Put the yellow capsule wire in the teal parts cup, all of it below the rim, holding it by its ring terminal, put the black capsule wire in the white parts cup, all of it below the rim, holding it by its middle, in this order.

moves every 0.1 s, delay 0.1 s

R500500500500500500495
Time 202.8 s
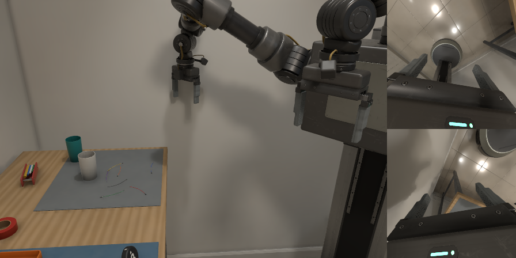C523 R493589542500600500569500428110e501495484 L568561394500600500431500572110e629464375

R497501497
R492504491500500500484
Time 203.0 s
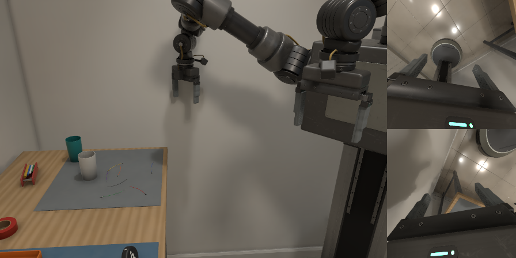C523 R493589541500600500569500428105e501495484 L568561394500600500431500572110e628464375

R484509483500501500500
R475513474500502500485
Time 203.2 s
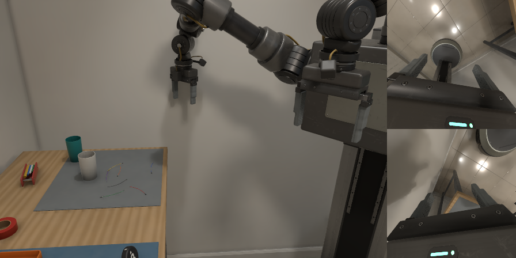C523 R490591538500600500569500427092e501496481 L568561394500600500431500572110e628464375

R469516468
R466518465500501500484
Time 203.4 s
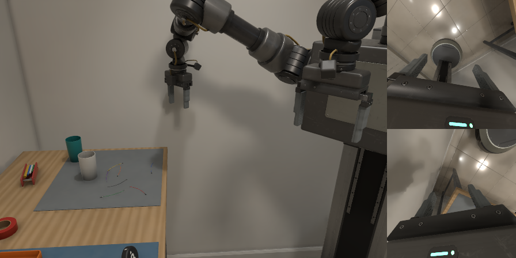C523 R483594531501600500568500427077e500499477 L568561394500600500431500572110e628464375

R465519464500502500500
R466518464500502501484
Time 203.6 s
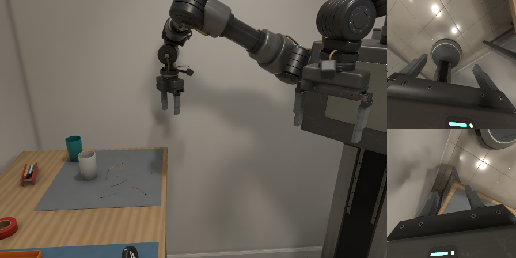C523 R476598523501600501567500426061e499502472 L568561393500600500431500572110e628464375

R466518464500502501500
R466518464499502501465
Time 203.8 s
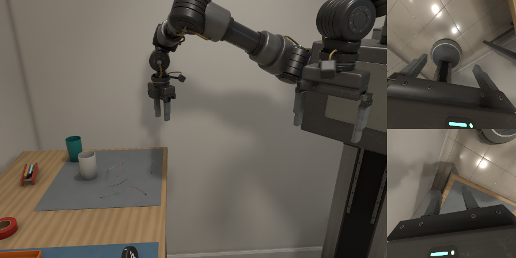C523 R468602516501600501566500425046e499506468 L568561394500600500431500572110e628464375

R465518464
R465518465500502500500
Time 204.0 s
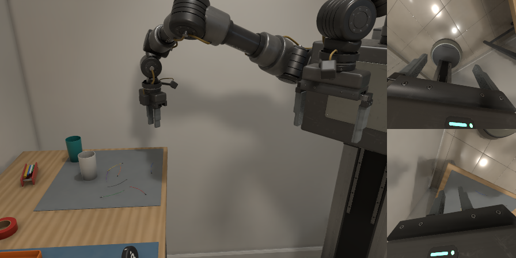C523 R461606508500600500565500424018e498509467 L568561393500600500431500572110e628464375

R465518465
R466519465500502501500
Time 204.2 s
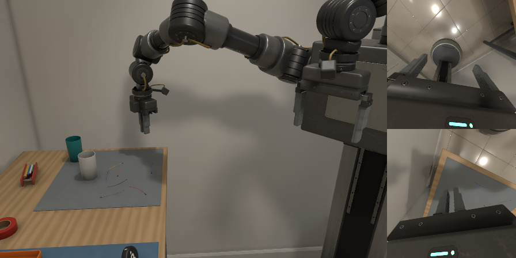C523 R453610501501600501564500423012e497512465 L568561394500600500431500572110e629464375

R470519469
R473520473e493511509
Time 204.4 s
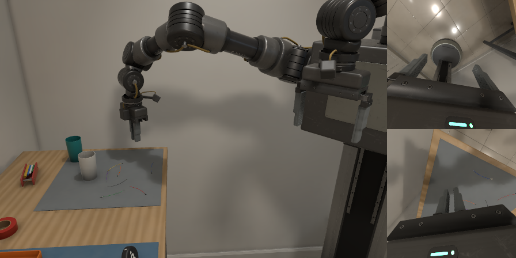C523 R447614494501600501563500422012e495516465 L568561393500600500431500572110e628464375

R479521479499501501500e493507514
R483520483e493507514
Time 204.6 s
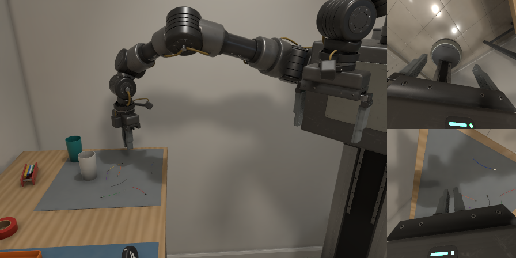C523 R442619489500600500562500422012e494518468 L568561393500600500431500572110e629464375

R488517489e494509510
R491511492e496508506
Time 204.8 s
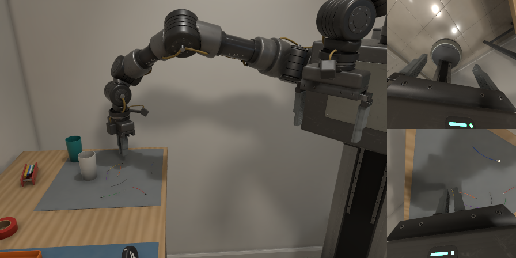C523 R439623486500600500562500422012e493520471 L568561394500600500431500572110e628464375

R495505495e498504503
hold
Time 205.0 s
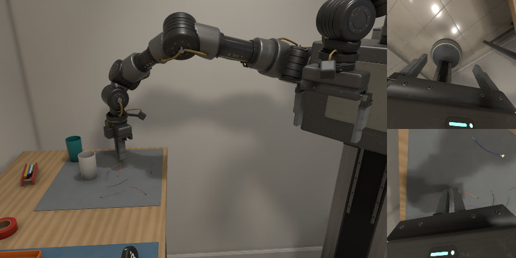C523 R438624485500600500562500422012e492521471 L568561393500600500431500572110e628464375

R501500500
hold
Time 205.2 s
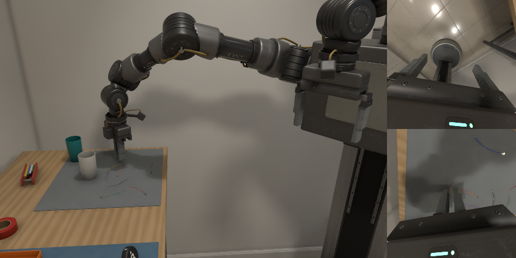C523 R438624485500600500562500422012e492521471 L568561393500600500431500572110e628464375

hold
R500501501
R501502502500501500500
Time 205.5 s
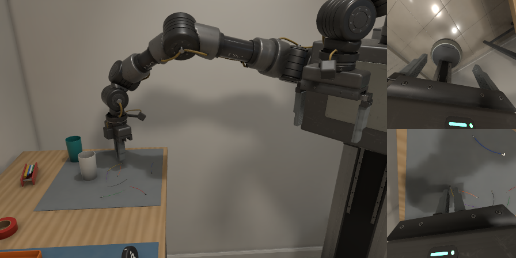C523 R438624485500600500562500422012e492521471 L568561394500600500431500572110e628464375

R502503502
R503504502
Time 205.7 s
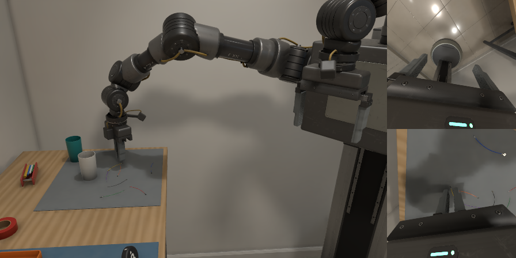C523 R438625485500600500562500421012e492521471 L568561393500600500431500572110e628464375

R503504502
R502503502500501500500
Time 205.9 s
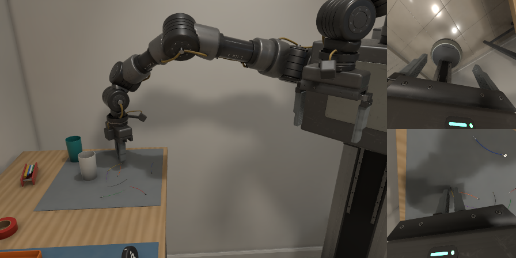C523 R439626486500600500561500421012e492522471 L568561394500600500431500572110e628464375

R502503502
R502503502
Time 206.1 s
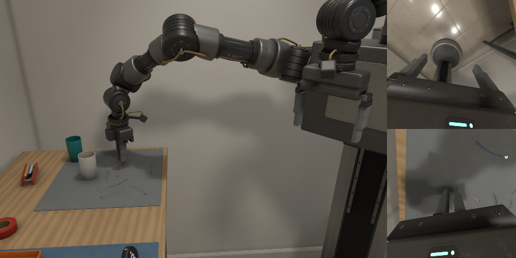C523 R439627486500600500561500421012e492522471 L568561393500600500431500572110e628464375

R502504502
R501505501
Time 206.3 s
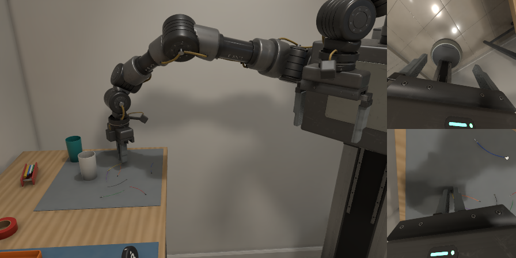C523 R439627486500600500561500421012e492522471 L568561394500600500431500572110e628464375

R500506500
R500505500
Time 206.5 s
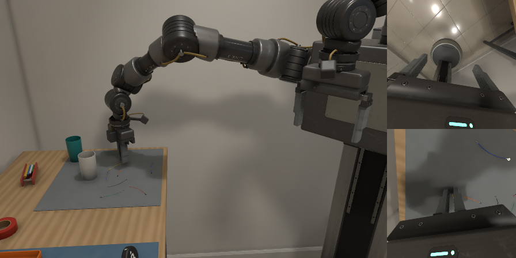C523 R440629487500600500561500421012e491523471 L568561394500600500431500572110e628464375

R500505500
R500500500
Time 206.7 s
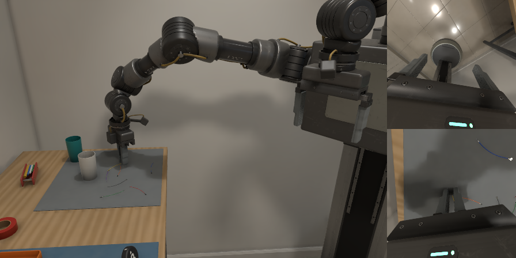C523 R440629487500600500561500421012e491524471 L568561394500600500431500572110e628464375

hold
hold
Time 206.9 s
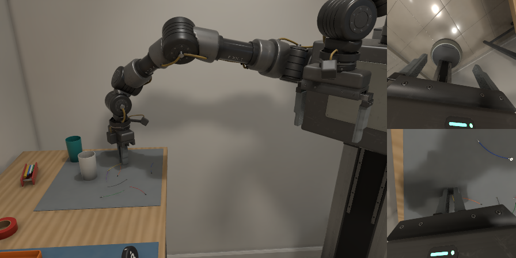C523 R440629487500600500561500421012e491524471 L569561393500600500431500572110e628464375

hold
hold
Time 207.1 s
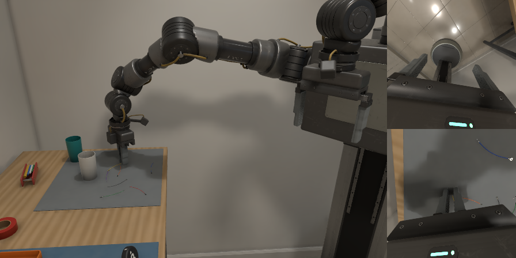C523 R440629487500600500561500421012e491524471 L568561394500600500431500572110e628464375

hold
R500500500500500500488
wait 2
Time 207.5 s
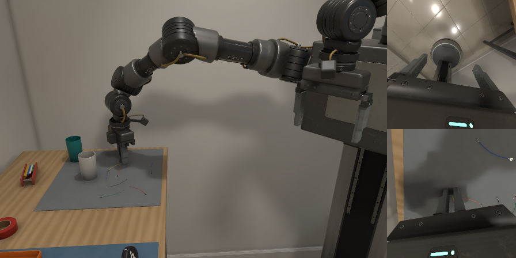C523 R440629487500600500561500421010e491524471 L568561394500600500431500572110e628464375

hold
hold
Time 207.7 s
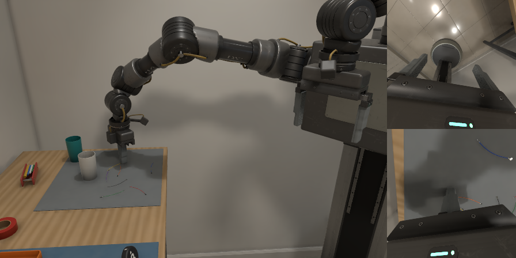C523 R440629487500600500561500421000e491524471 L569561394500600500431500572110e628464375

R500497500
R500493500
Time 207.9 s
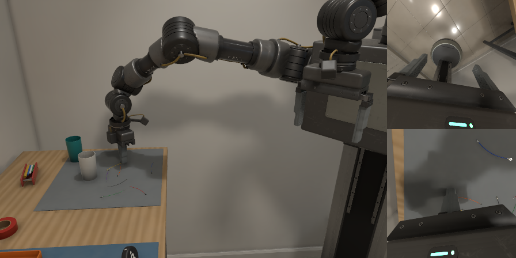C523 R440629487500600500561500421000e492523471 L568561394500600500431500572110e628464375

R500486500
R500481500
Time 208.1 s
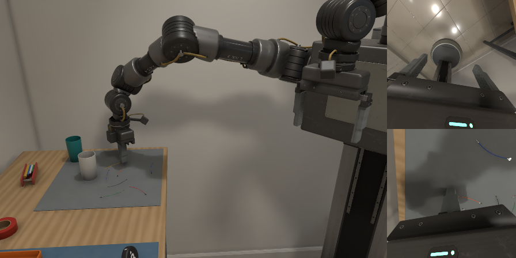C523 R439627487500600500561500421000e492521471 L568561394500600500431500572110e628464375

R501484500
hold
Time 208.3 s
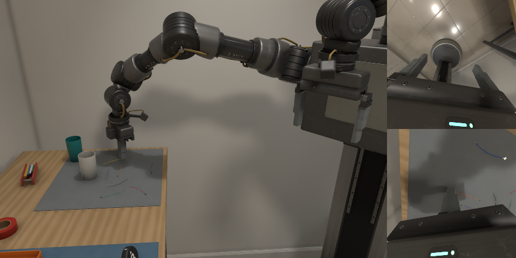C523 R439623487500600500561500421000e493519471 L568561393500600500431500572110e628464375

hold
hold
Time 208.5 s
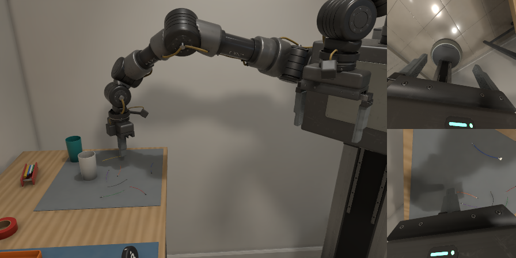C523 R440622487500600500561500421000e493518471 L569561393500600500431500572110e628464375

hold
hold
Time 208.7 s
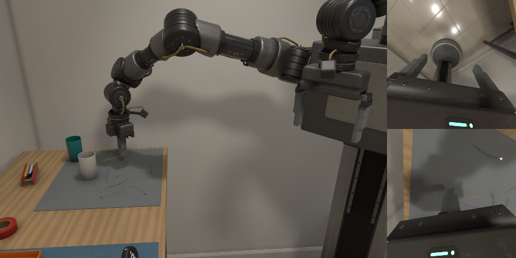C523 R440623487500600500561500421000e493518471 L568561394500600500431500572110e628464375

R498495500502498501500
R494489501504494503500
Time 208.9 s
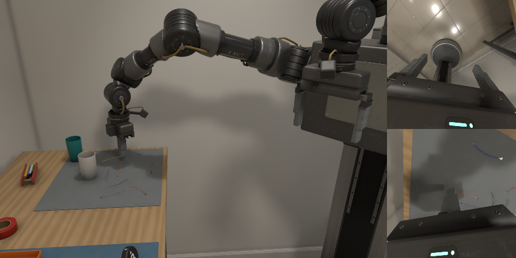C523 R440622487500600500561500421000e493518471 L568561394500600500431500572110e628464375

R489480502506488505500
R484472504509484507500
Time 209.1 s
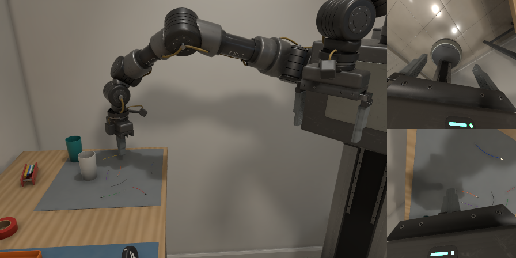C523 R438620487497600503565504424000e494517468 L568561394500600500431500572110e628464375

R480465505512480508500
R478462507515477508500
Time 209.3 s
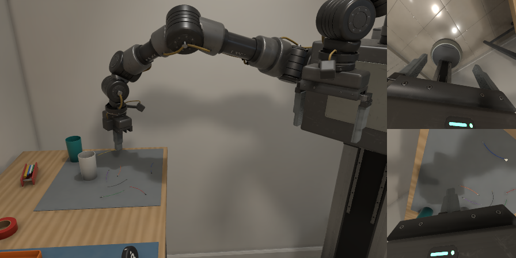C523 R434613488491599510574513434000e497515463 L568561394500600500431500572110e628464375

R475464507518475508500
R474471507520474507500
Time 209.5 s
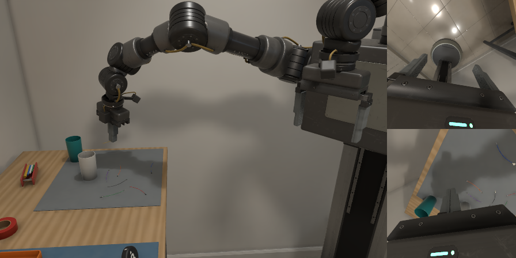C523 R429605490483597519583525451000e499514457 L568561394500600500431500572110e628464375

R473478508522474506500
R472484508523474505500
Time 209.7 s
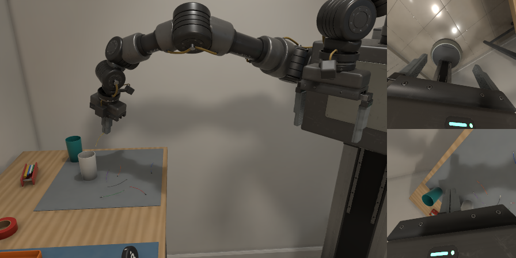C523 R423599491473592529590535472000e501517452 L568561393500600500431500572110e628464375

R471488508525474504500
R471490508527475503500
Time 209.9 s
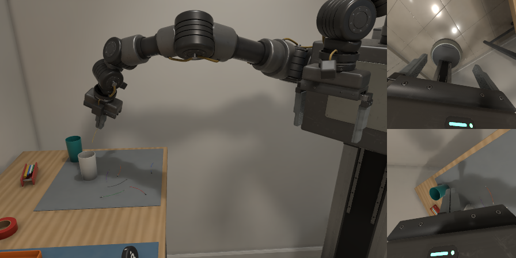C523 R417596493464585538591540497000e502523447 L568561393500600500431500572110e628464375

R472491509528477501500
R471491508530479500500
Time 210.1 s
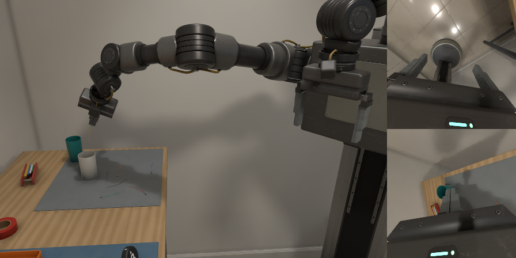C523 R411594495455576547589540521000e503531443 L568561394500600500431500572110e628464375

R471491508531480499500
R472491508531482498500
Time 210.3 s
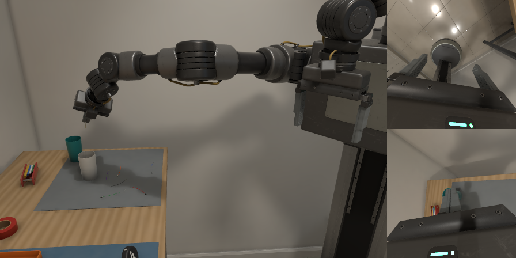C523 R405592496448565555585532542000e503540442 L568561393500600500431500572110e628464375

R474492508529485497500
R478493507525488497500
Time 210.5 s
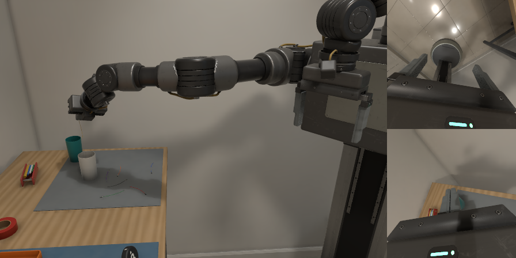C523 R399590498442553561579518559000e502548443 L568561393500600500431500572110e628464375

R484495505519492498500
R491496503512496499500
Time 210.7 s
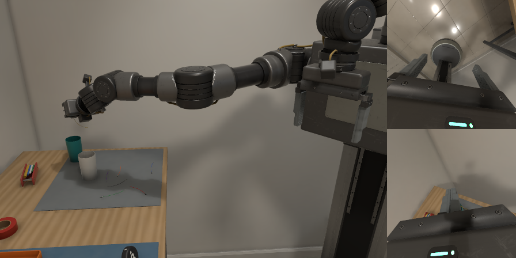C523 R395589499438544565574505567000e501553444 L568561394500600500431500572110e628464375

R496497502506498500500
hold
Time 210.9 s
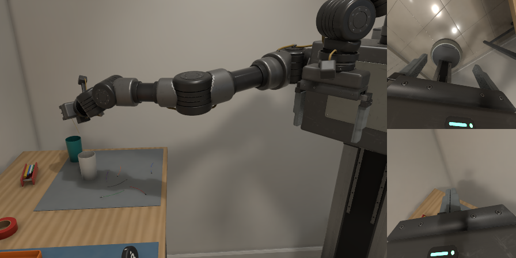C523 R393588500437540567573500569000e501555445 L568561394500600500431500572110e628464375

hold
hold
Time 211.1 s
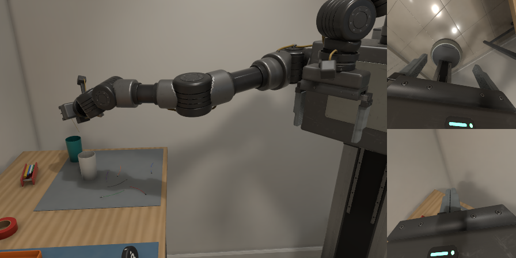C523 R393588500437539567572499569000e501555445 L568561393500600500431500572110e628464375

hold
hold
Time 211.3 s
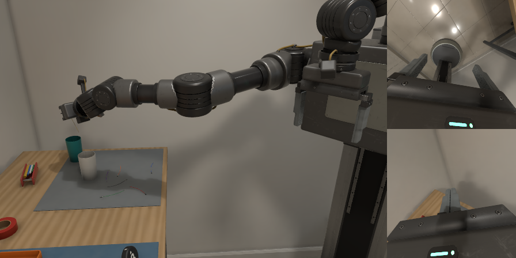C523 R393588500437539567572500569000e501555445 L568561394500600500431500572110e628464375

R499500497
R497500494
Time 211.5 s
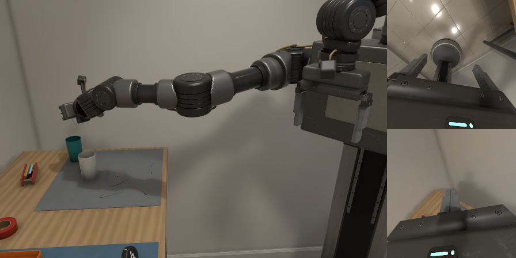C523 R393588499437539567572500569000e501555445 L568561394500600500431500572110e628464375

R496501491
R496505489
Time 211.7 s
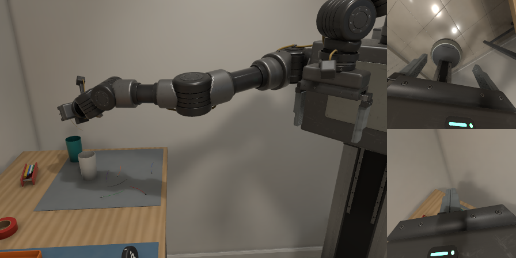C523 R392588498437539567572500569000e500555446 L568561394500600500431500572110e628464375

R497512490
R500518494
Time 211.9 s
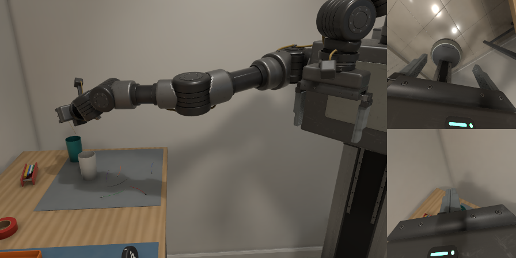C523 R391591495437539567572500569000e500555446 L568561394500600500431500572110e628464375

R502522496
R503525497
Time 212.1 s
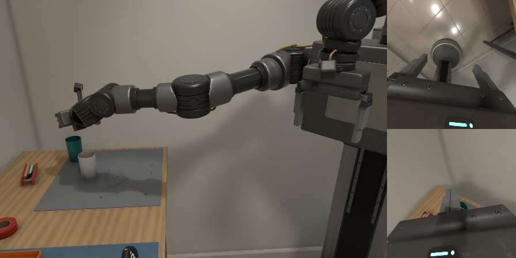C523 R391595495437539567572500569000e500558447 L568561394500600500431500572110e628464375

R503524497
R503522498
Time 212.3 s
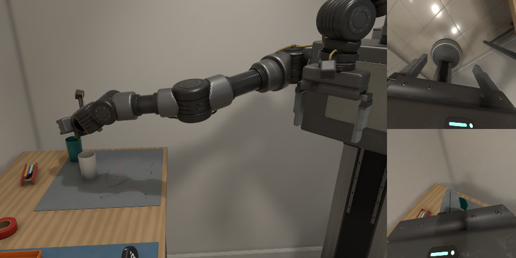C523 R392601494437539567572500569000e501561447 L568561394500600500431500572110e628464375

R502516498
R502512499500500500510
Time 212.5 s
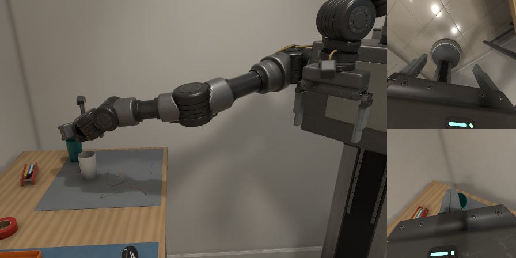C523 R393605494437539567572500569000e501564447 L568561393500600500431500572110e628464375

R501505500500500500508
hold
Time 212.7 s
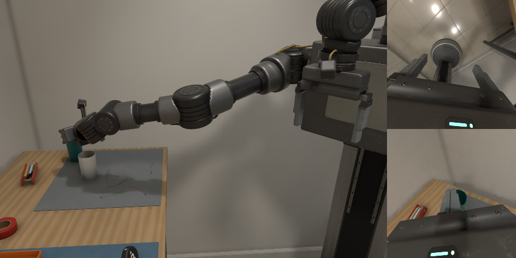C523 R393606494437539567572500569010e501564447 L568561394500600500431500572110e628464375

hold
hold
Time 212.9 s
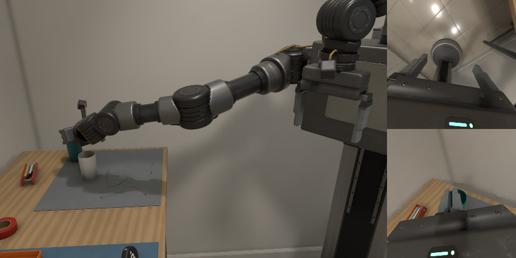C523 R393606494437539567572500569007e501564447 L568561394500600500431500572110e628464375

hold
R501495499499499498500
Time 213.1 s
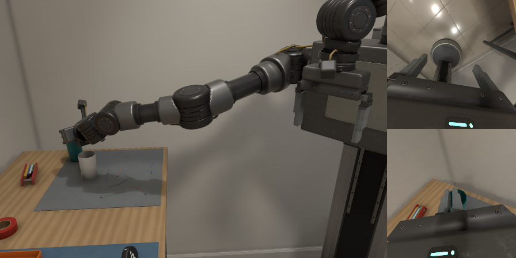C523 R393606494437539567572500569007e501564447 L568561394500600500431500572110e628464375

R503489497497499494500
R507482494495497488500
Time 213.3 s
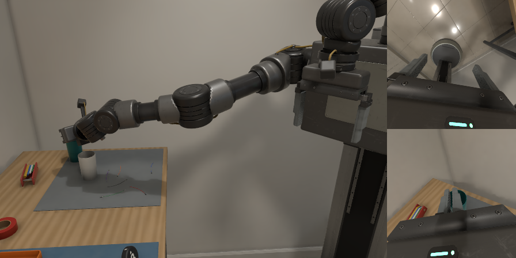C523 R393604493438543565572498570007e501561447 L568561394500600500431500572110e628464375

R512479491495495483500
R520484484497490477500
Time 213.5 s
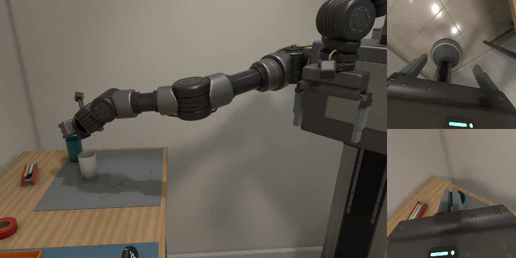C523 R395599491441552561569492572007e500554445 L568561394500600500431500572110e628464375

R527494478498486473500
R531501473499483471500
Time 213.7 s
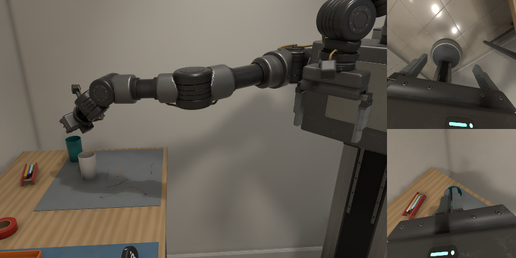C523 R401598487446564555558481579007e501547443 L568561394500600500431500572110e628464375

R533504471499480470500
R535505471499477471500
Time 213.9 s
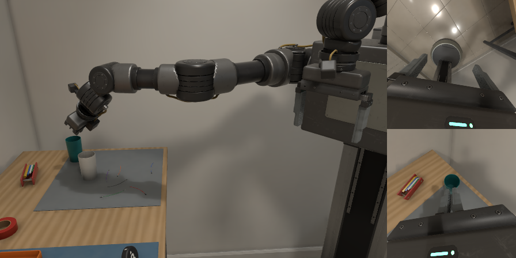C523 R408599480454575547541471586007e502542442 L568561393500600500431500572110e628464375

R536505472497476472500
R536506471496474474500
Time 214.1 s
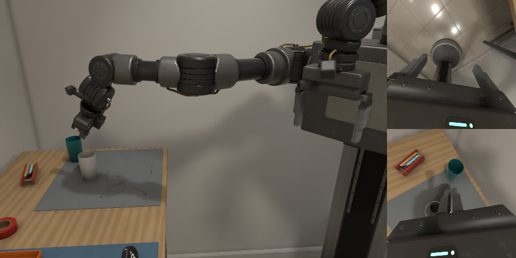C523 R415600475462584539519466592007e503538441 L568561393500600500431500572110e628464375

R536506471494473475500
R536507471493472476500e498479507
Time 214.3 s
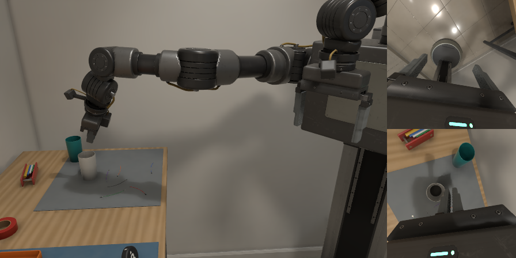C523 R423601468471591528494469595007e503535441 L568561394500600500431500572110e628464375

R535507472492472478500e497474510
R534507472490472480500e498475511
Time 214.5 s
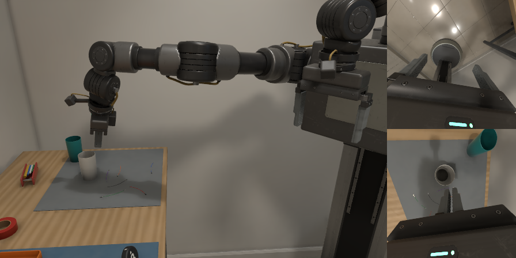C523 R430602462482597518470477593007e503530442 L568561393500600500431500572110e628464375

R533508473489473482500e496480513
R527513477490477486500e496488511
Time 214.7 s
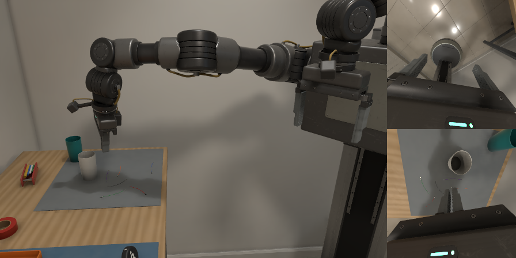C523 R437604456492599508450489586007e503526445 L568561394500600500431500572110e628464375

R519519484492483491500e496497507
R510527492496491495500e496507504
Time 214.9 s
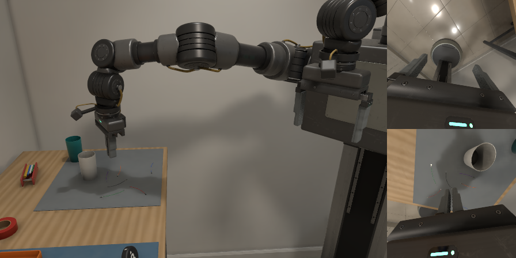C523 R441608453498600501438498579007e502525446 L568561394500600500431500572110e628464375

R504532497
R501532500
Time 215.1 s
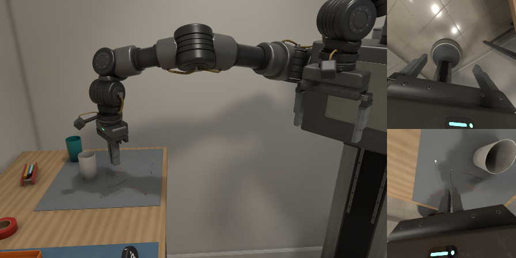C523 R442615452500600500436500577007e501528446 L568561394500600500431500572110e628465375

R500529500
R500522500
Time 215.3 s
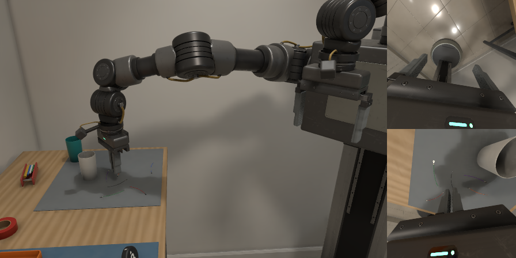C523 R442621452500600501436500577007e501532446 L568561393500600500431500572110e629464375

R500516500
R500507501
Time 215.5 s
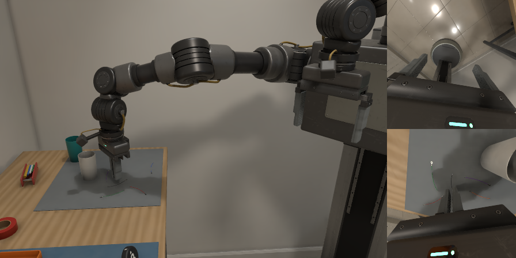C523 R442625452500600500436500577007e500535446 L568561393500600500431500572110e629464375

hold
hold
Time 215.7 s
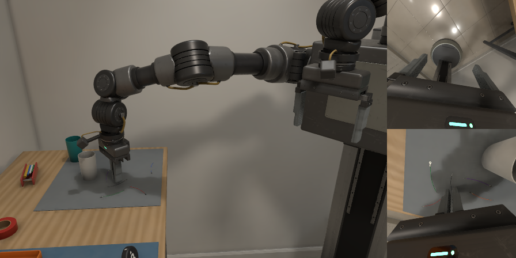C523 R442625452500600500436500577007e500535446 L568561394500600500431500572110e629464375

hold
R500500500
R499502500
R499504499
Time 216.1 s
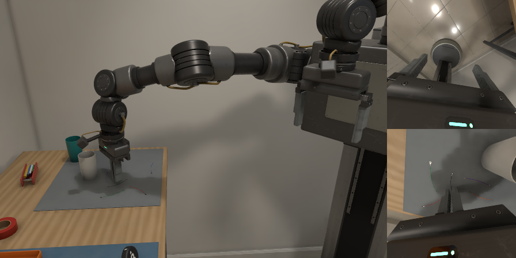C523 R442625452500600500436500577007e500535446 L568561393500600500431500572110e628465375

R499505499499501500500
R500506499
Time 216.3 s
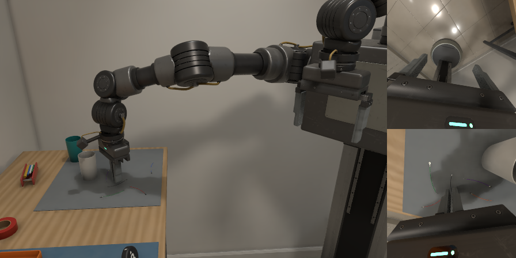C523 R442626452500600500436500577007e500536447 L568561394500600500431500572110e628465375

R500506500
R500506500
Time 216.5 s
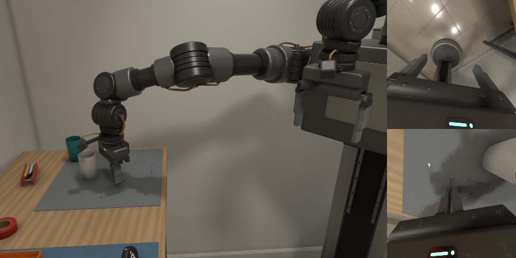C523 R442628452500600500437500578007e500537447 L568561394500600500431500572110e628465375

R500505500
R500505499
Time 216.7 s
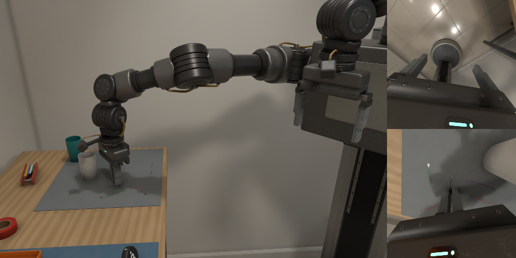C523 R442629452500600500437500578007e499538447 L568561394500600500431500572110e628465375

R500505500
R500500500
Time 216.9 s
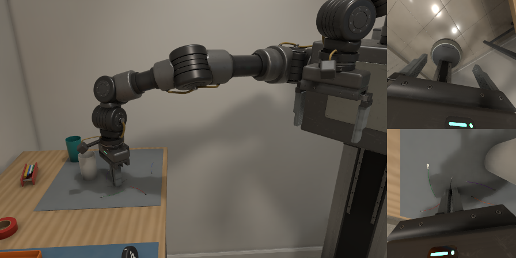C523 R442630452500600500437500578007e499538447 L568561394500600500431500572110e628464375

hold
hold
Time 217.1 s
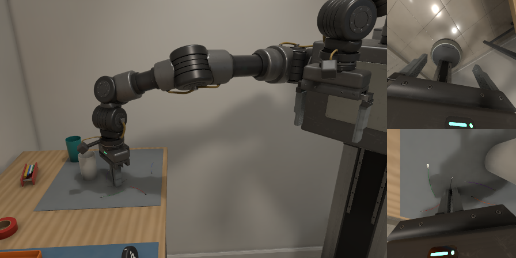C523 R442630452500600500437500578007e499538447 L569561393500600500431500572110e628465375

hold
hold
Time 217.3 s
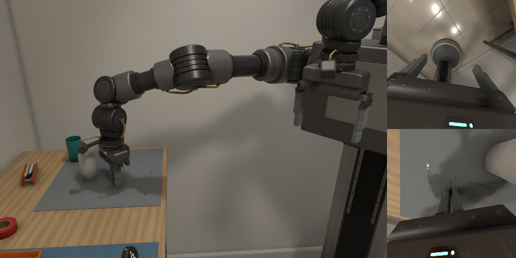C523 R442630452500600500437500578007e499538447 L568561394500600500431500572110e628465375

hold
R500500500500500500497
hold
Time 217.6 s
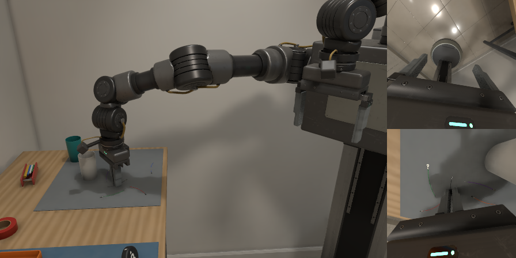C523 R442630452500600500437500578002e499538447 L568561394500600500431500572110e628465375

hold
R500496500
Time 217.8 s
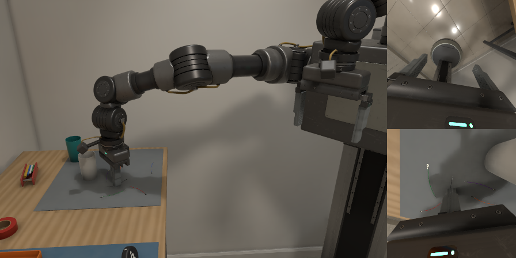C523 R442630452500600500437500578000e499538447 L568561394500600500431500572110e628465375

R500492500
R500486500
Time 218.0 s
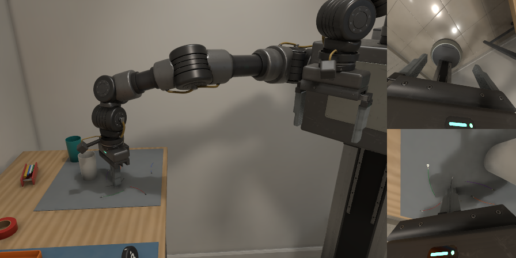C523 R442628452500600500437500578000e499537447 L568561393500600500431500572110e628465375

R501482500
R501485500
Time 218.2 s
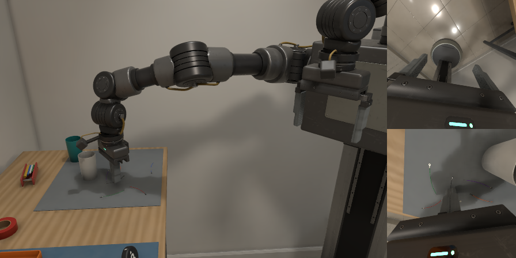C523 R442624452500600500437500578000e500535447 L568561394500600500431500572110e628465375

R500492500
hold
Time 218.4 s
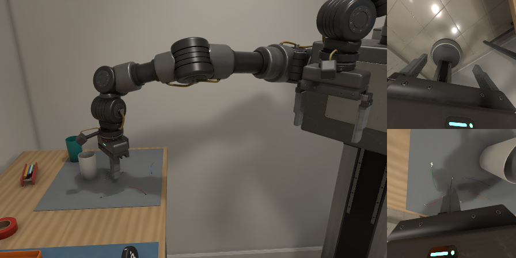C523 R442622452500600500437500578000e500533447 L568561393500600500431500572110e628465375

hold
hold
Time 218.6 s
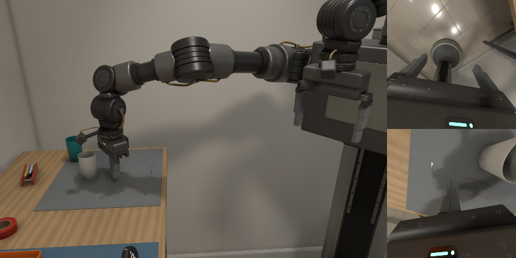C523 R442622452500600500437500578000e500533447 L568561394500600500431500572110e628465375

hold
hold
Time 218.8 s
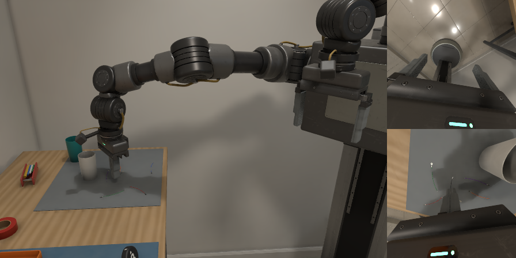C523 R442622452500600500437500578000e500533447 L568561394500600500431500572110e628465375

hold
hold
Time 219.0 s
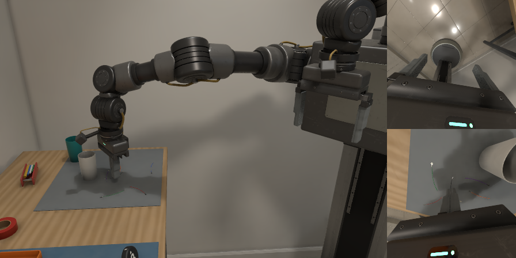C523 R442622452500600500437500578000e500533447 L568561393500600500431500572110e628465375

R499497500499500501500
R497492501497500503500
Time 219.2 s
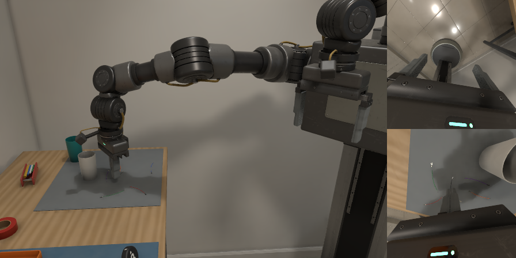C523 R442622452500600499437500578000e500533447 L568561394500600500431500572110e628465375

R495485501494500507500
R493478502492500509500
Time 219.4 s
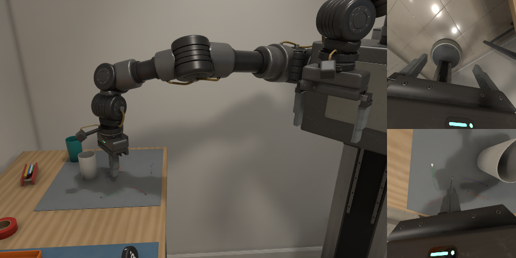C523 R440619452495600495437501578000e501531445 L568561394500600500431500572110e628465375

R490473503490499512500
R488470503488499513500
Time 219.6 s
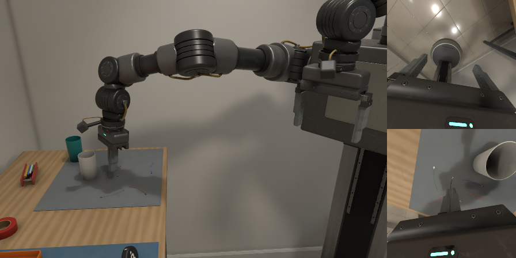C523 R438614452487598488436501577000e503526444 L568561393500600500431500572110e628465375

R488474504487499513500
R488478504487499514500
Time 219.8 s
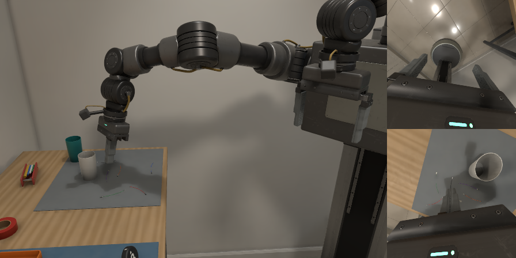C523 R436608453478595478436502576000e504522445 L568561393500600500431500572110e628465375

R488484503487499514500
R488488503487499514500
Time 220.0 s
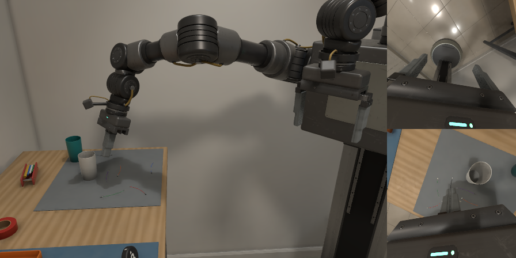C523 R433604454468590469435503576000e504520446 L568561394500600500431500572110e628465375

R488491503487499514500
R488493503487499514500
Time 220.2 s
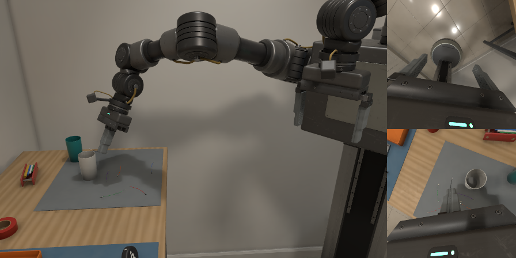C523 R431602454460583461434503575000e502519449 L568561393500600500431500572110e628465375

R488495503488499515500
R488495504488499515500
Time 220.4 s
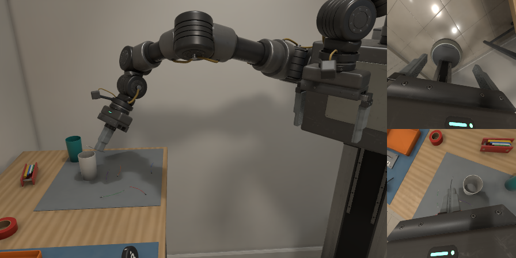C523 R428601455451574454433502574000e500519452 L568561394500600500431500572110e628465375

R489494504487499514500
R488494503487499514500e486504528
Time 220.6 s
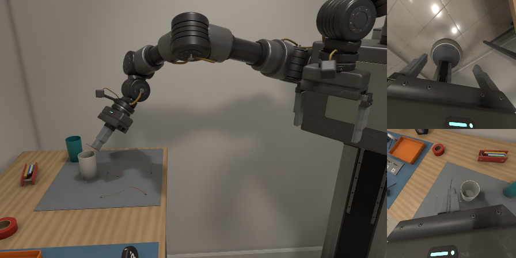C523 R426600456444564447432502573000e498520456 L568561393500600500431500572110e629465375

R488494503487499514500e485504533
R488494504488499514500e485505537
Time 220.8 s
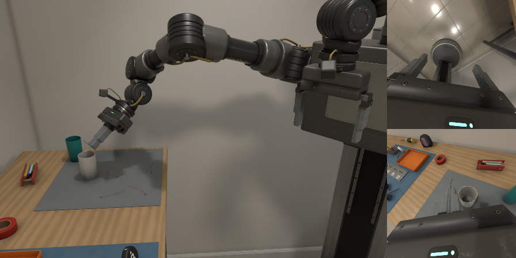C523 R423599456439553441432502573000e495521463 L568561393500600500431500572110e628464375

R490494504489499513500e487510532
R491495502490500512500e490513525
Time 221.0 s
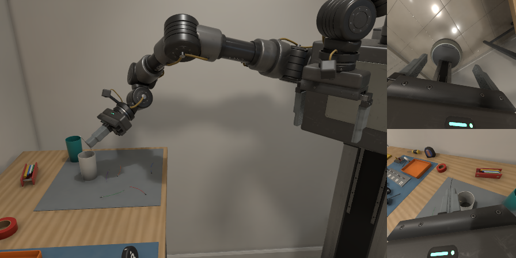C523 R421597457435542437431501572000e492523470 L568561394500600500431500572110e628464375

R494496502493500508500
R496497501496500505500
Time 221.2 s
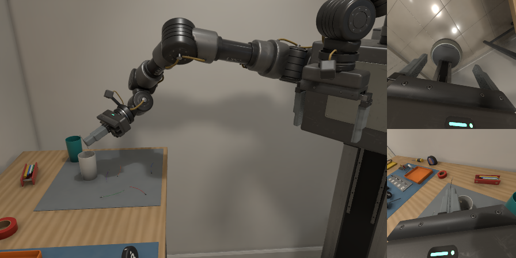C523 R419597458432534435431500572000e490525474 L568561394500600500431500572110e629465375

R499498500498500503500
hold
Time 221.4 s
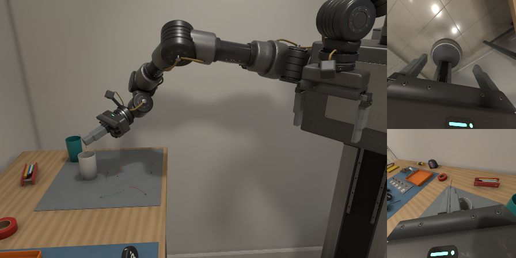C523 R419596458431531435431500572000e490526475 L568561394500600500431500572110e629465375

hold
hold
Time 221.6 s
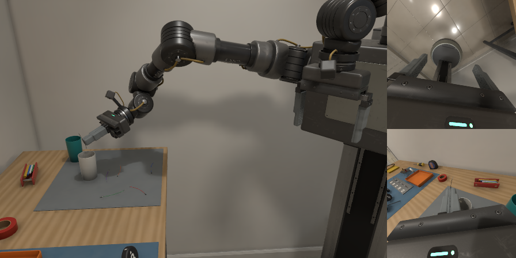C523 R419596458431531435431500572000e490526475 L568561394500600500431500572110e629465375

R500503501
R500506502
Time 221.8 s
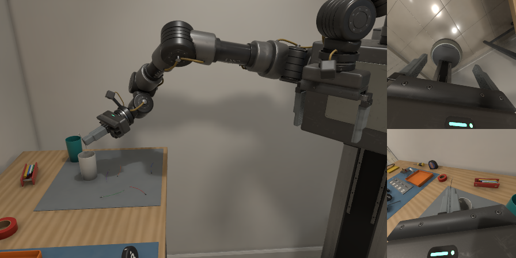C523 R419597458431531435431500572000e490527475 L568561393500600500431500572110e629465375

R500510504
R499514505
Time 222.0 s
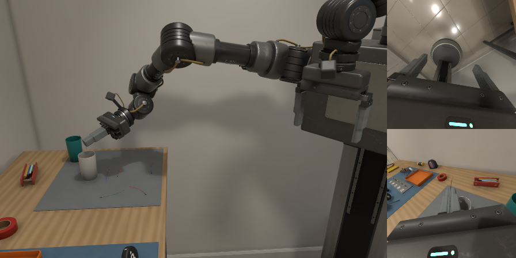C523 R419599459431531434431500572000e489529476 L568561394500600500431500572110e629465375

R499516506
R499515506
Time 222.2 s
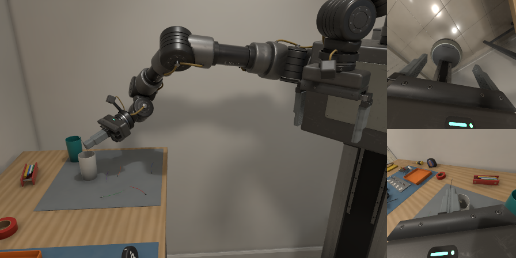C523 R418602460431531434431500572000e489532477 L568561394500600500431500572110e629465375

R500511505
R500507503500500500509
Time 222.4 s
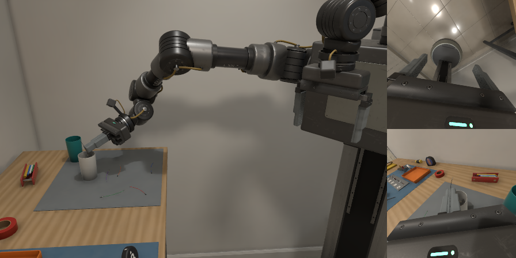C523 R418605461431531434431500572000e488534478 L568561394500600500431500572110e629465375

R500503502
hold
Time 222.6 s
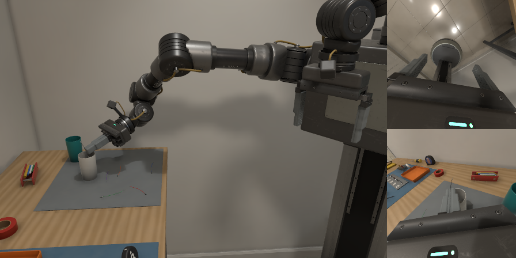C523 R418606462431531434431500572008e488535479 L568561394500600500431500572110e629465375

R501500500
hold
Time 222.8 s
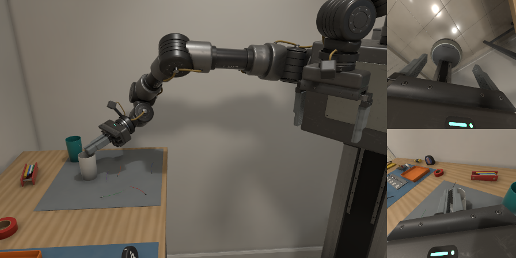C523 R418606462431531434431500572008e488535479 L568561394500600500431500572110e629465375

hold
hold
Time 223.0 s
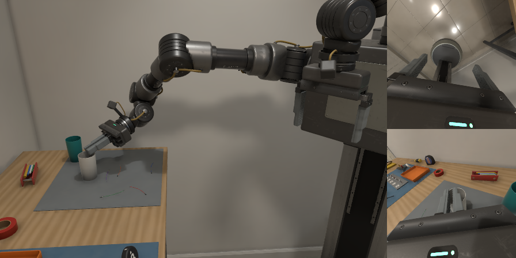C523 R418606462431531434431500572008e488535479 L568561394500600500431500572110e629465375

hold
hold
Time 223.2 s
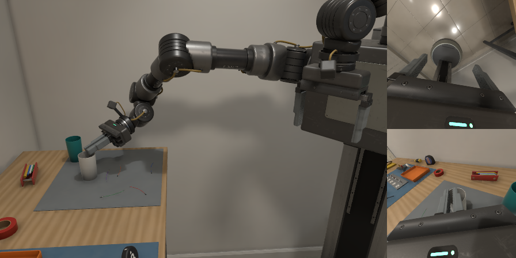C523 R418606462431531434431500572008e488535479 L568561394500600500431500572110e629465375

hold
hold
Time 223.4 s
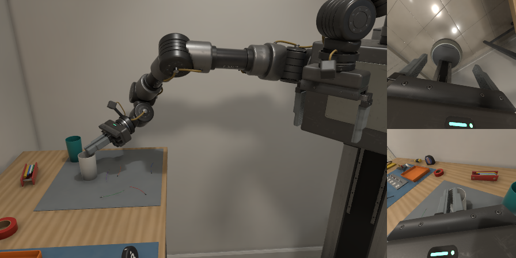C523 R418606462431531434431500572008e488535479 L568561394500600500431500572110e629465375

R500496500501500499500
R500490500502500498505
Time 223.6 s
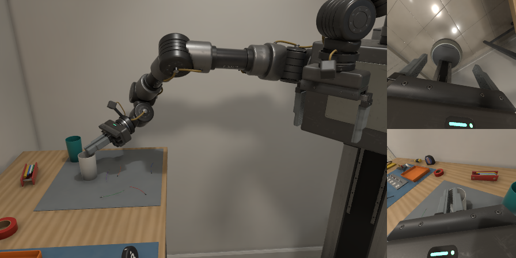C523 R418605462431532435431500572008e488534478 L568561394500600500431500572110e629465375

R498481502504500495500
R495474505507500493516
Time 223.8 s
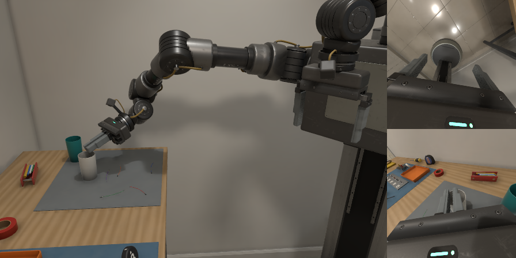C523 R418602462432536435431500572009e489530477 L568561394500600500431500572110e629465375

R491469509509499491500
R487467514511500489512
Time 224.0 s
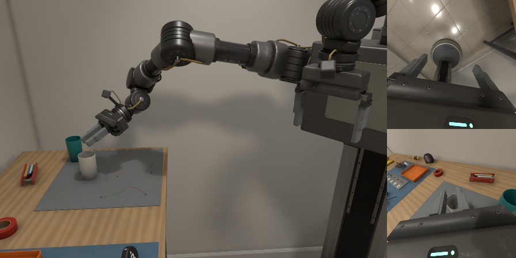C523 R416595464435544437431500572024e491523475 L568561393500600500431500572110e629465375

R486467516511500488500
R486468515511501489504
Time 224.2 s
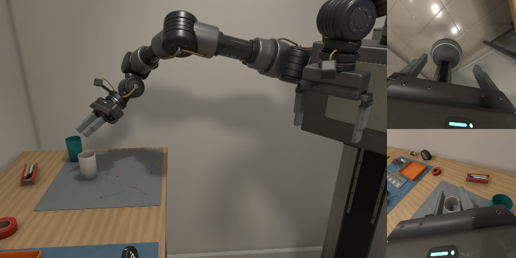C523 R413588467440554441431501572036e492517475 L568561393500600500431500572110e629465375

R489476511509501492500
R493484506505500495500
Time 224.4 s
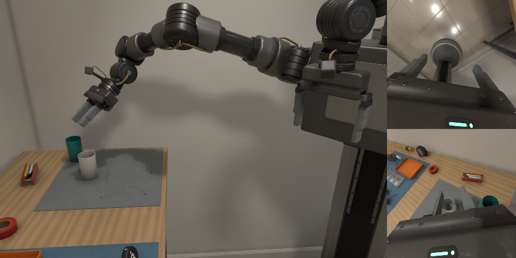C523 R410583470443562446431500572040e494513475 L568561394500600500431500572110e629465375

R497492503502500497500
R499498502501500499500
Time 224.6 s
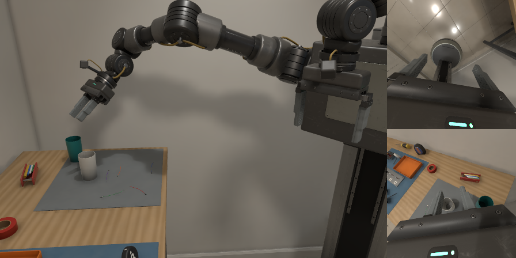C523 R410581471445564447431500572040e494513477 L568561393500600500431500572110e629465375

hold
hold
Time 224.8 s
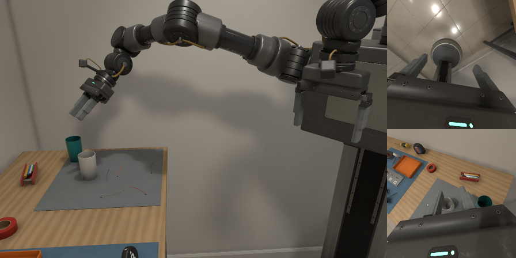C523 R409581471445565447431500572040e494513476 L568561394500600500431500572110e629465375

hold
hold
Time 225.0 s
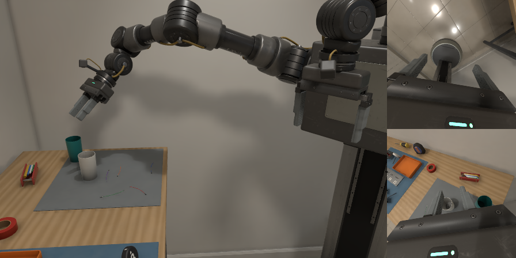C523 R409581471445564447431500572040e494513476 L568561393500600500431500572110e629465375

hold
hold
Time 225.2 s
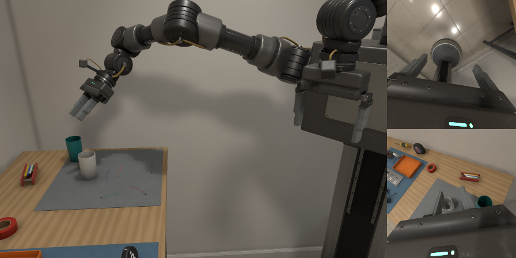C523 R409581471445564447431500572040e494513476 L568561394500600500431500572110e629465375

hold
hold
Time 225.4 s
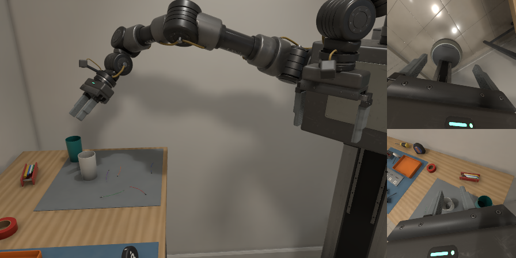C523 R409581471445564447431500572040e494513476 L568561394500600500431500572110e629465375

hold
hold
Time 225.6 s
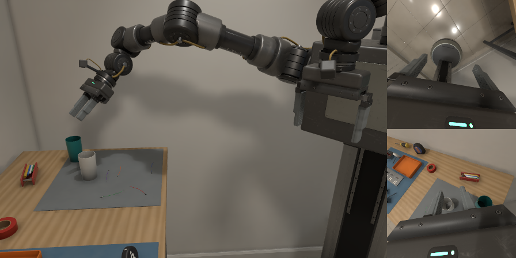C523 R409581471445564447431500572040e494513476 L568561393500600500431500572110e629465375

hold
hold
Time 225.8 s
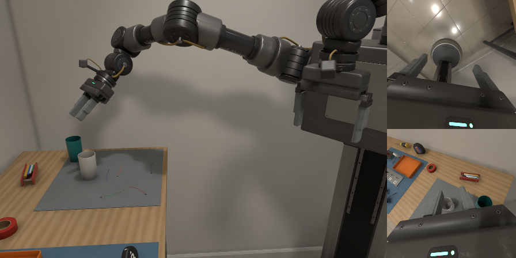C523 R409581471445564447431500572040e494513476 L568561394500600500431500572110e629465375

hold
hold
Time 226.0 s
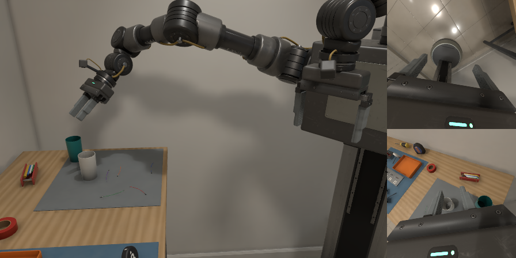C523 R409581471445564447431500572040e494513476 L568561394500600500431500572110e629465375

hold
hold
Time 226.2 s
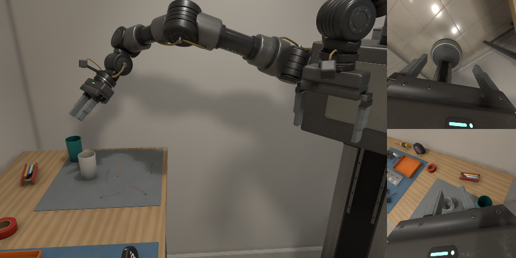C523 R409581471445564447431500572040e494513476 L568561394500600500431500572110e629465375

done
